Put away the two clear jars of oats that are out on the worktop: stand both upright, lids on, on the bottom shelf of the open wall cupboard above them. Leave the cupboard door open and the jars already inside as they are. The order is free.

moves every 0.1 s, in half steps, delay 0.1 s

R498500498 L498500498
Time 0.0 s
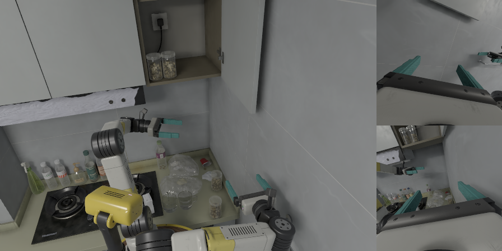C532 R539678435479513597598499521110e469656351 L479678529599509489489499401110e415642454

L505516497
L513542494500498500497
L520568493500494502500
L524586492502494502500
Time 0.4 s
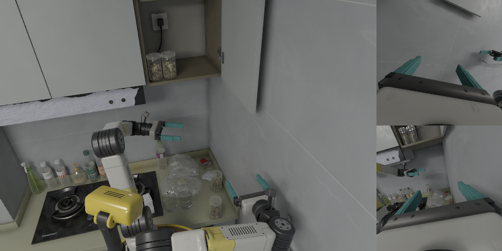C532 R539678435479513597598500521110e469656351 L481684529599509490490498400107e415642455

L526594491502494502500
L528598491501494504497
L528598493501494504500
L529598495499494504500
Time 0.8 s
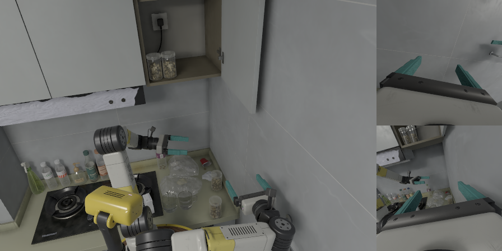C532 R539678435479513597598500521110e469656351 L487706527599511495495499400104e415643461

L529600495499492506500
L531600498501492506496
L531598500501494504500
L532598502501494504500
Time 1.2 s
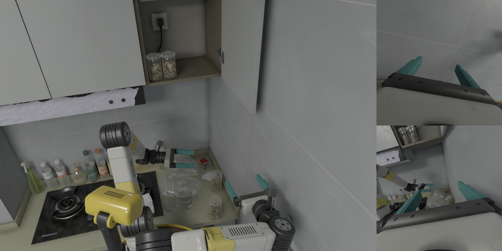C532 R539678435479513597598499521110e469656351 L495728527599514500500499400100e416647475

L532596504501494506500
L533596506501494506497
L536594513499494506500
L539592521499496506500
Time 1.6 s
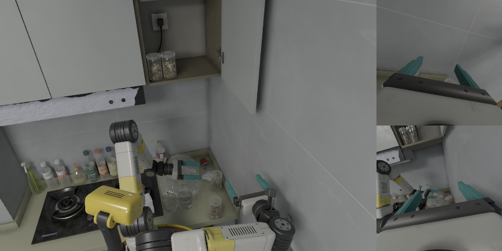C532 R539678435479513597598499521110e469656351 L502750529598517505505500400097e419656494

L541582534501496508500
L543568553500496510500
L546552568
L547540576502500502500
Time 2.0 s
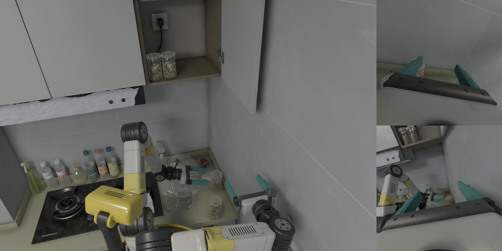C532 R539678435479513597598499521110e469656351 L512767539597522507507499400097e425668510

L543528575501500496500
L539520566500498490500
L531514551503498486500
L524508537503498486500
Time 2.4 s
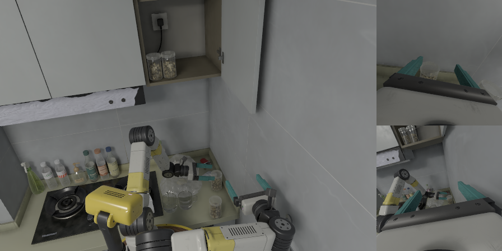C532 R539678435479513597598500521110e469656351 L522774554598518506506500400097e431681520

L514502523502498490500
hold
hold
hold
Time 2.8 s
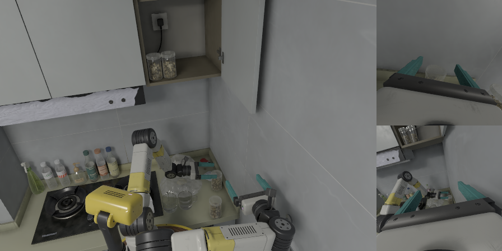C532 R539678435479513597598499521110e469656351 L524775559599512507507500400097e432687525

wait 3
L498496498
hold
hold
L500504498
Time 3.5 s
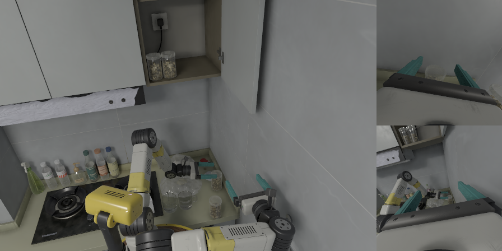C532 R539678435479513597598499521110e469656351 L524775558599512507507500400097e432687525

L509524498500502500500
L518548499
L522558502500502500500
L522556502500502500500
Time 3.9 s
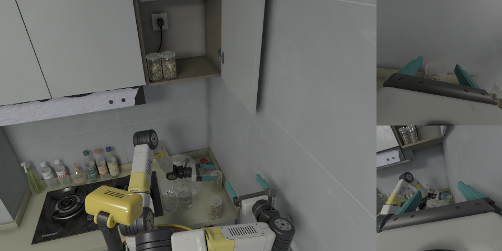C532 R539678435479513597598499521110e469656351 L526780559599512506506500400097e434692527

L518544499500502500500
L514530499
L508514499
hold
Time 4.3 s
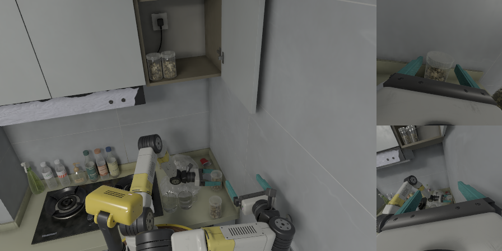C532 R539678435479513597598499521110e469656351 L531791559599512505505500400097e437702532

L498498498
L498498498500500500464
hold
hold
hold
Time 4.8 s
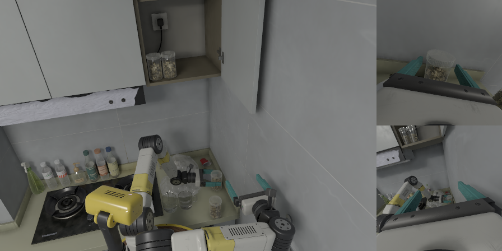C532 R539678435479513597598499521110e469656351 L531791559599512505505500400091e437702532

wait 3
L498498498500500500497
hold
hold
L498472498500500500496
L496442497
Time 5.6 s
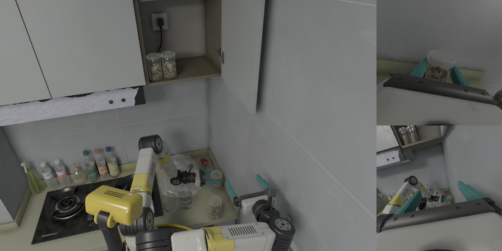C532 R539678435479513597598500521110e469656351 L531791559599512505505500400064e437702532

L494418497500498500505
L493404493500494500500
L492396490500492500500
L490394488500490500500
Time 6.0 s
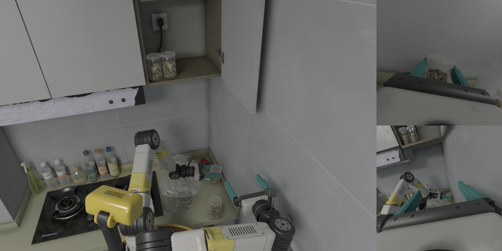C532 R539678435479513597598499521110e469656351 L530775559599512507507500400064e434688525

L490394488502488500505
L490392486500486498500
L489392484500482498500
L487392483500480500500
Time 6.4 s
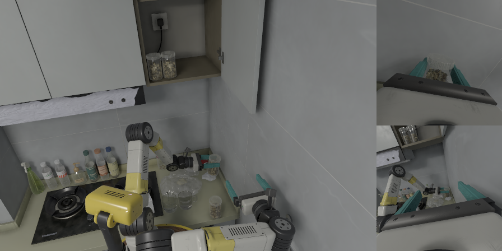C532 R539678435479513597598500521110e469656351 L528752556598512517517500401064e430668510

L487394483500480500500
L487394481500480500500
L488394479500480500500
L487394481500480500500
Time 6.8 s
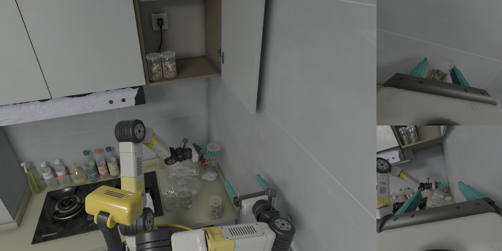C532 R539678435479513597598500521110e469656351 L525728553594513532532500405063e426651487

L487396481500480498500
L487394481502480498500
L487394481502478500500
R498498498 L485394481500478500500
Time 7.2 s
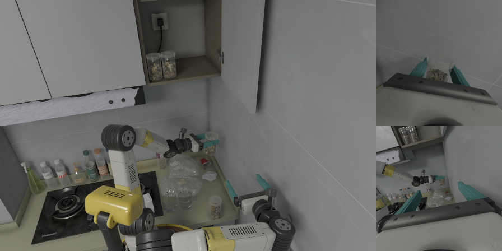C532 R539678435479513597598500521110e469656351 L523705549588512546546500411063e421642462

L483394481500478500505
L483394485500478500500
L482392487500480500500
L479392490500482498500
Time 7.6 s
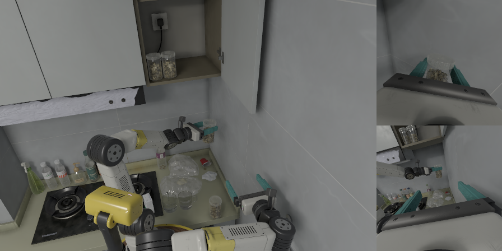C532 R540678435479513597598500521110e469656351 L519682545579513560561500421063e415641440

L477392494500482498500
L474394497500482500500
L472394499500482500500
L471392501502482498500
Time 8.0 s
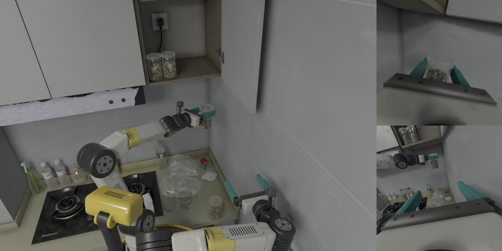C532 R540678435479513597598500521110e469656351 L515658544570513571571500430063e410642429

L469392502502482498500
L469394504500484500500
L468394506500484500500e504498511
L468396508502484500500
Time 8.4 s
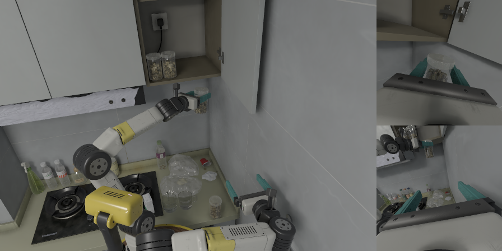C532 R540678435479513597598500521110e469656351 L509635544560513579580500440063e406643430

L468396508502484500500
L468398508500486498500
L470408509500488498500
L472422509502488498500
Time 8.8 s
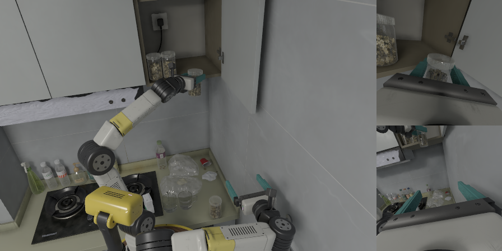C532 R540678435479513597598500521110e469656351 L502612546550513586586500449063e410642435

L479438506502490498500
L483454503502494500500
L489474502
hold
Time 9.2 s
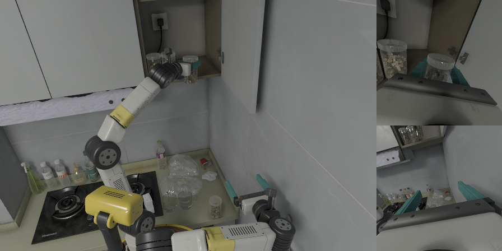C532 R540678435479513597598500521110e469656351 L498598548544513589590500456063e414641440

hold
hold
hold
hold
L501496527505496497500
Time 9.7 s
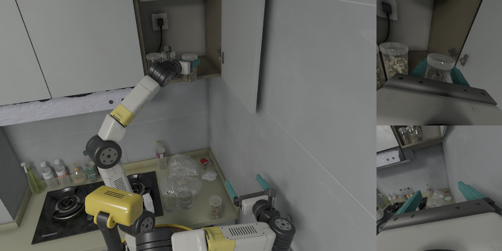C532 R540678435479513597598500521110e469656351 L497597549544512589590501456063e414641441

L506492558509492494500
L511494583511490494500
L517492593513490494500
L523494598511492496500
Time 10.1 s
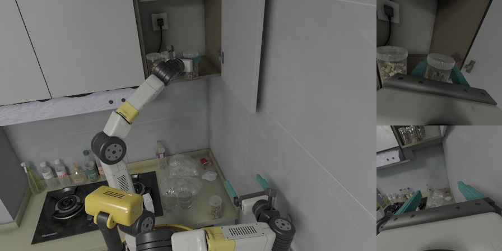C532 R540678435479513597598500521110e469656351 L499596560540506592592500460063e418640448

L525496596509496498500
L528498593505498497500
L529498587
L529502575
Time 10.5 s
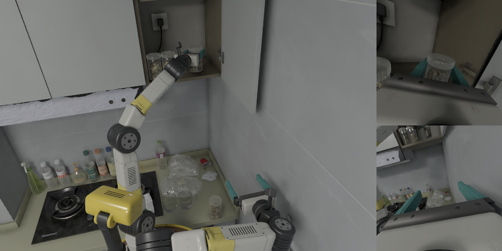C532 R540678435479513597598500521110e469656351 L505596582536500593593500464063e429643465

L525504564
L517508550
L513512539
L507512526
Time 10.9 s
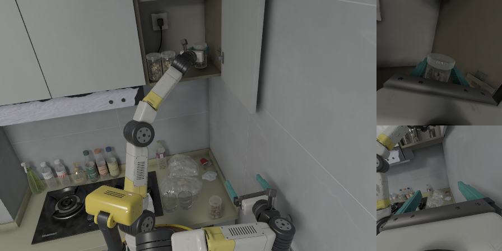C532 R540678435479513597598500521110e469656351 L511598598536500593593500464063e439648480

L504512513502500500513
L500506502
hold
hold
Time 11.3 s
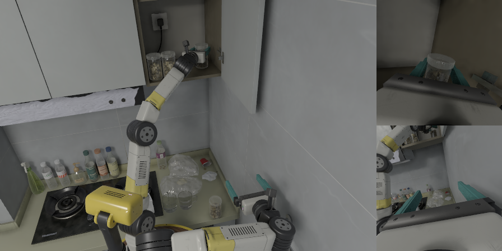C532 R539678435479513597598499521110e469656351 L512600602536499593593500464063e441650482

L496500499
hold
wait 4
L497498495
hold
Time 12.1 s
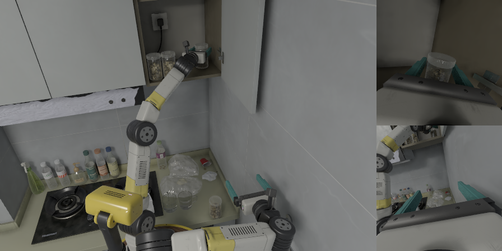C532 R540678435479513597598500521110e469656351 L512600602536499593593500464076e441650483

hold
hold
L487498471
L476498443
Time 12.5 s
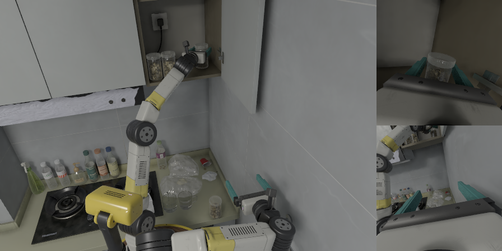C532 R540678435479513597598500521110e469656351 L512601601536500593593500464076e441650482

L464494418
L464498408498500500503
L469506403
L476518400496502501506
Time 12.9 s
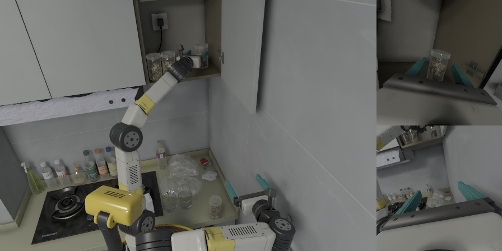C532 R539678435479513597598500521110e469656351 L505600583536499593593500464076e429643466

L484528399493506503500
L492536399491508504505
L496540402491508504500
L499546404491508504504
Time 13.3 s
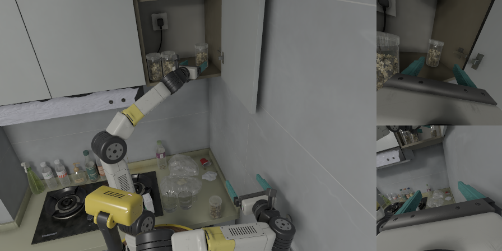C532 R540678435479513597598500522110e469656351 L503607561540504592592500460087e418640446

L502558413491510504500
L504570423491512504500
L507584438491514504500e467512445
L508594455493518505504
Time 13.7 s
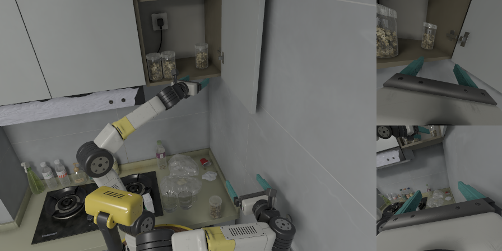C532 R540678435479513597598500522110e469656351 L504621543547510588588500453091e408642432

L507600471493520503500
L508602481493520503500
L508604489495518503500
L507604493495520503500
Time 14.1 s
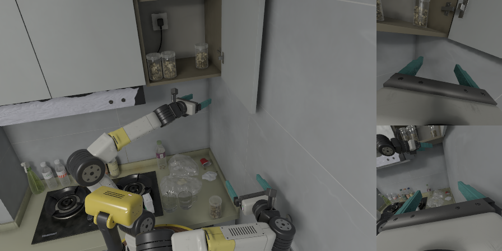C532 R539678435479513597598500521110e469656351 L506644537559515579580500440095e402645424

L508606499495520503500
L509606504497520504500
L509604508497520504500
L509604508497520504500
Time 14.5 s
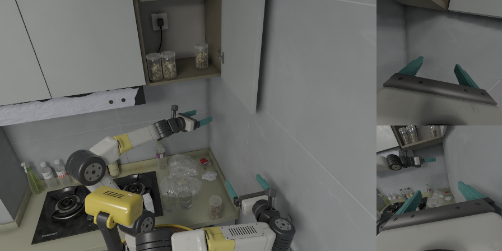C532 R540678435479513597598500521110e469656351 L508667537570518569570500429095e403644424

L509604508497520504500
L509604508498520502500
L509604506498520502500
L508604501497520504500
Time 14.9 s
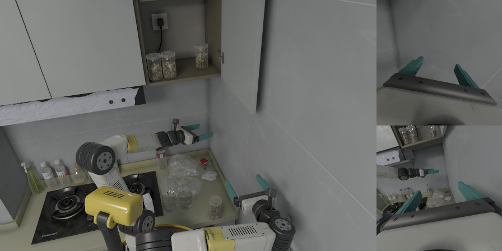C532 R540678435479513597598500521110e469656351 L511691539579521557559500419095e409642433

L507602493497522504500
L506602489500522502500
L507604483500522502500
L508602479497522504500
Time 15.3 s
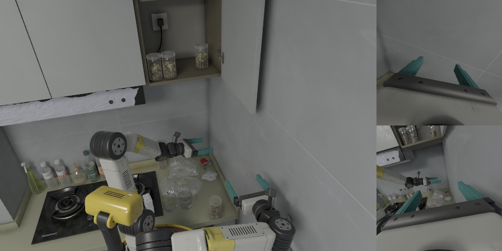C532 R540678435479513597598500521110e469656351 L513714538587523544545500411095e416641450

L509600471499524504500
L509600465500524502500
L507598461500524502500
L506596456500524502500
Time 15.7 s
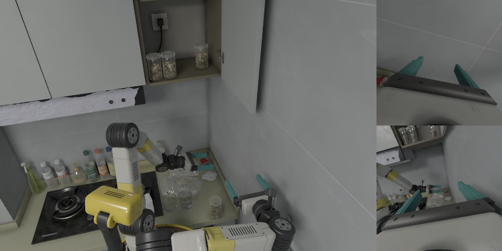C532 R540678435479513597598500521110e469656351 L515737532593525527528500404095e424645471

L507594449500524502500
L506592444499524504500
L507588440499526504500
L507582438500524502500
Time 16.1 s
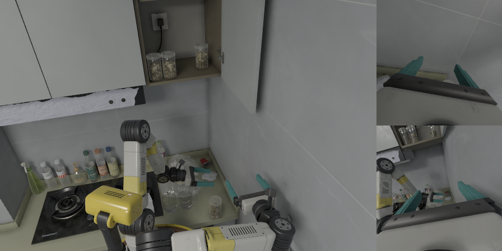C532 R540678435479513597598500521110e469656351 L517758521596527509510500400095e432654492

L505572440500522502500
L504560446500518502500
L502546458500514500500
L500532465500512500500
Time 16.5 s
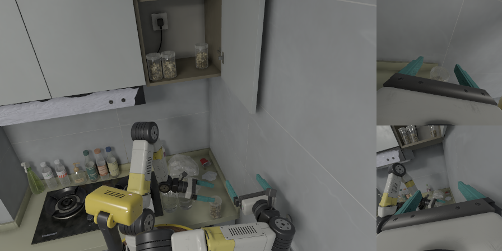C532 R540678435479513597598500521110e469656351 L518773508596528495494500400095e438666507

L499516482
L499504494
hold
hold
hold
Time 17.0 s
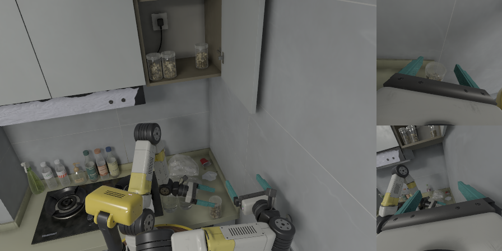C532 R539678435479513597598500521110e469656351 L518776505596528491490500400095e441671511

hold
L500500500
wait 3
L508524499500498500500
L516550499500494500500
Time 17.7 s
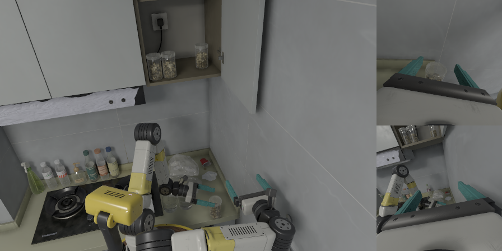C532 R539678435479513597598500521110e469656351 L519777505596528491491500400095e441671511

L521560498500494500500e541562542
L521554498500496500500e540560536
L518542499
L513530498500498500500
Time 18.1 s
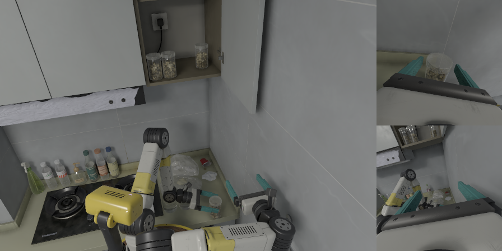C532 R540678435479513597598500521110e469656351 L524790506596528494494500400095e448683520

L507514497
hold
hold
L498500500500500500466
hold
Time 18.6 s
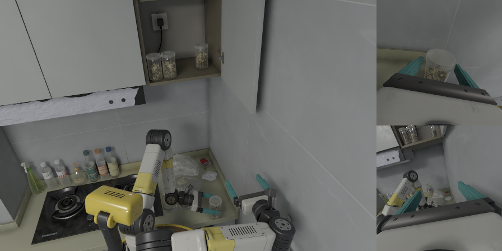C532 R539678435479513597598500521110e469656351 L525792505596528495495500400095e451687522

hold
L498498498
hold
hold
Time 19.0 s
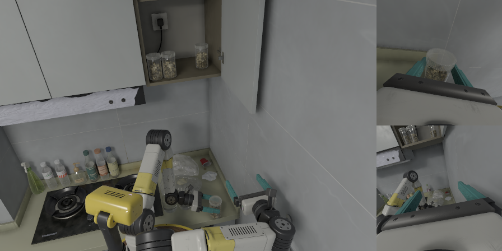C532 R540678435479513597598500521110e469656351 L525793505596528495495500400064e451687522

hold
L498498498500500500496
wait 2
L500472502500500500505
L501446504
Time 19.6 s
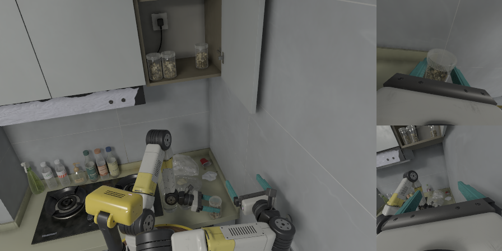C532 R540678435479513597598500521110e469656351 L525792505596528495495500400064e451687522

L502424509500498500500
L503410517500494498500
L505402525502492498500
L506400532500492500500
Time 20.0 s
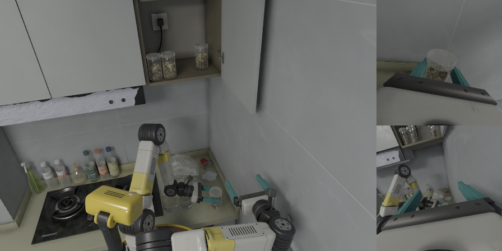C532 R539678435479513597598500521110e469656351 L526775509596528498498500400064e445672511

L505400538500492500500
L506402542500490498500
L506402542500488498500
L506402542500484498500
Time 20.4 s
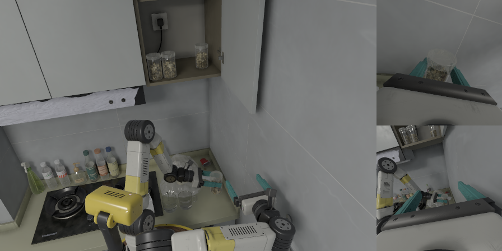C532 R540678435479513597598500521110e469656351 L528753517596528505505500400064e436655493

L505400540500482500500
L504398535500480500500
L502398533500478500500
L500398531502476498500
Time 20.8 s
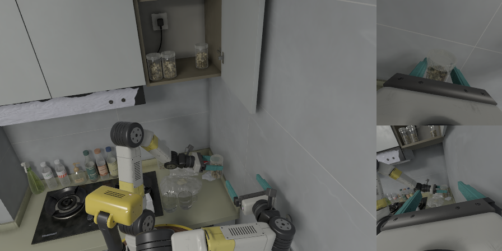C532 R540678435479513597598500521110e469656351 L529731526594528518519500402064e428645473

L501398529502476498500
L501396527500474500500
L499396526500472500500
L498396524500472498500
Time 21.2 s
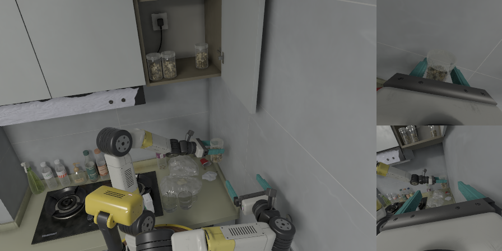C532 R540678435479513597598500521110e469656351 L529708533589528536537500407064e420641456

L496396522500472498500
L494394521500472500500
L490394521500472500500
L486394520500472500500
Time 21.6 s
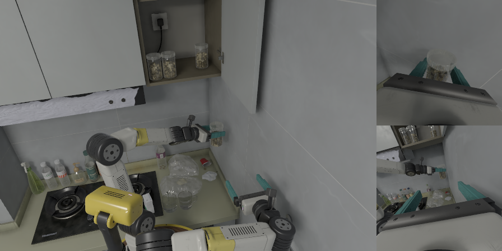C532 R540678435479513597598500521110e469656351 L529685538579528554557500417064e414641444

L482394519502472500500
L476396518502472500500e494500487
L470396517500474498500e500500488
L467396514500476498500
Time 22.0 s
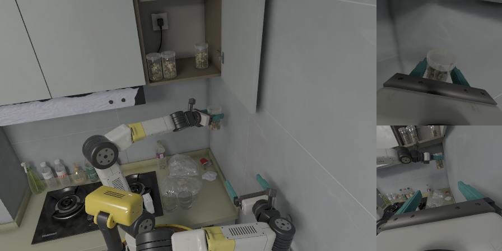C532 R540678435479513597598500521110e469656351 L525663543566528570573500431064e411641441

L465398512500476500500
L461400513500476500500
L457400512502478500500
L455400510502478498500
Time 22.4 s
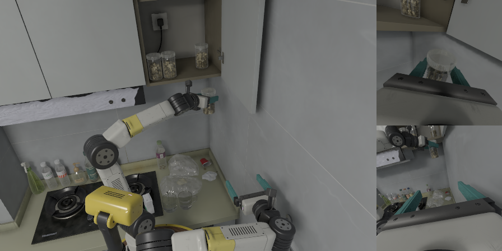C532 R540678435479513597598500521110e469656351 L517640546552528580584500445064e411641441

L453402510500478498500
L451404509502480500500
L448406509502480500500
L448410507502482498500
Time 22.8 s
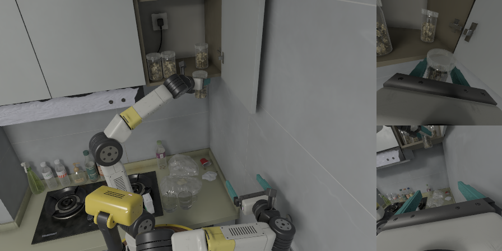C532 R540678435479513597598500521110e469656351 L507619548539528588591500459064e415641444

L452420505500484498500
L457432504500486500500
L465446502502490500500
L473458501502492500500
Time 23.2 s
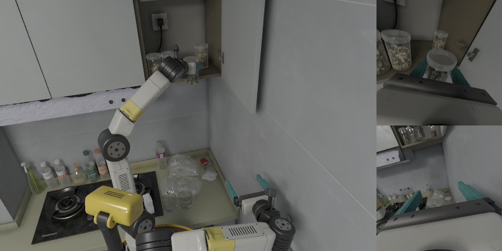C532 R540678435479513597598500521110e469656351 L497603549529528591595500470064e421640450

L484476501
hold
L496498497
hold
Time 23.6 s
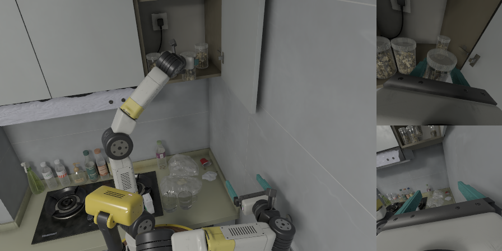C532 R540678435479513597598500521110e469656351 L495599550526528592596500473064e423640453

hold
hold
L494500521500494500500
L491502547500488500500
L498502567500488500500
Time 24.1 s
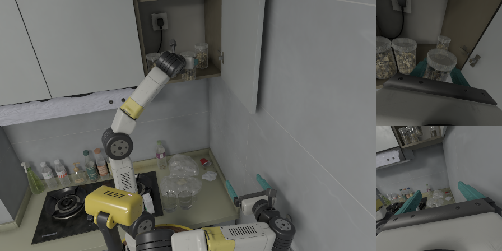C532 R539678435479513597598499521110e469656351 L494599551525528593597500474064e424641454

L504500576502492498500
L509502575
L510500569
L509502561
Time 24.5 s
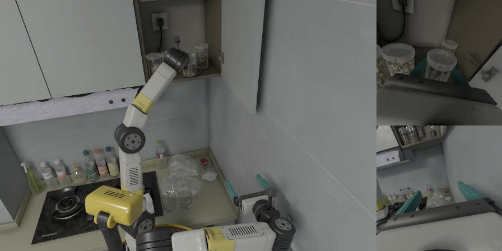C532 R540678435479513597598500521110e469656351 L495600568519528594598500480064e434643464

L509506552
L507508540
L505510529
L503512519
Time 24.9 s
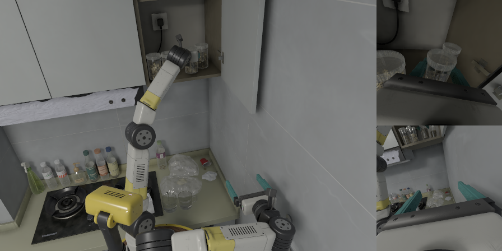C532 R540678435479513597598500521110e469656351 L498601580519528594598500480064e442646473

L500512510500500500513
L498508502
hold
hold
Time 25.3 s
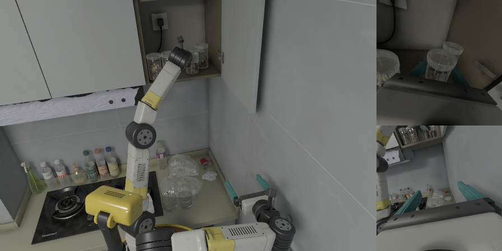C532 R540678435479513597598500521110e469656351 L498604583519527594598500480064e441646474

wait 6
L496498497
hold
hold
hold
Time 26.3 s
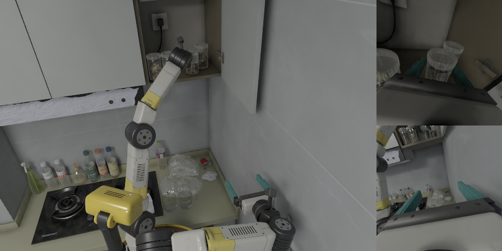C532 R540678435479513597598500521110e469656351 L498604583519528594598500480077e441646474

L493498472
L487496447
L481494425
L481496417
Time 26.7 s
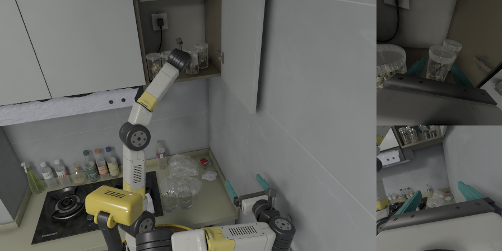C532 R539678435479513597598500521110e469656351 L497604576519527594598500480077e436644469

L480498413
L480498411
L479498415
L482498423
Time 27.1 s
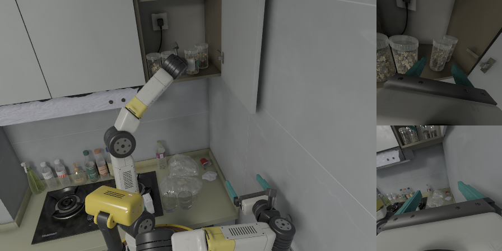C532 R540678435479513597598500521110e469656351 L493603557519527594598500480077e425641455

L483498436
L489498451
L493498474
L496498491
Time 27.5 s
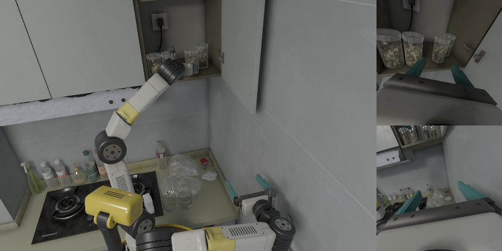C532 R540678435479513597598500521110e469656351 L490603544519527594598500480077e418640447

hold
hold
hold
hold
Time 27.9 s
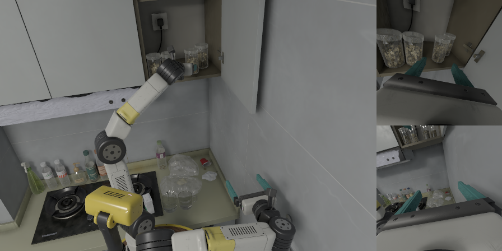C532 R540678435479513597598500521110e469656351 L490603544519527594598500480077e418640447

hold
hold
hold
hold
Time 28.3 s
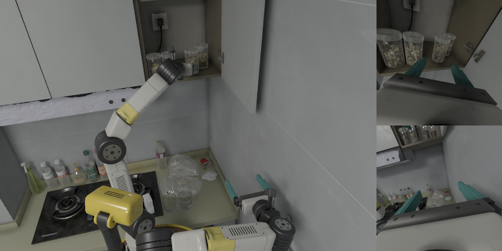C532 R540678435479513597598500521110e469656351 L490603544519528594598500480077e418640447

done
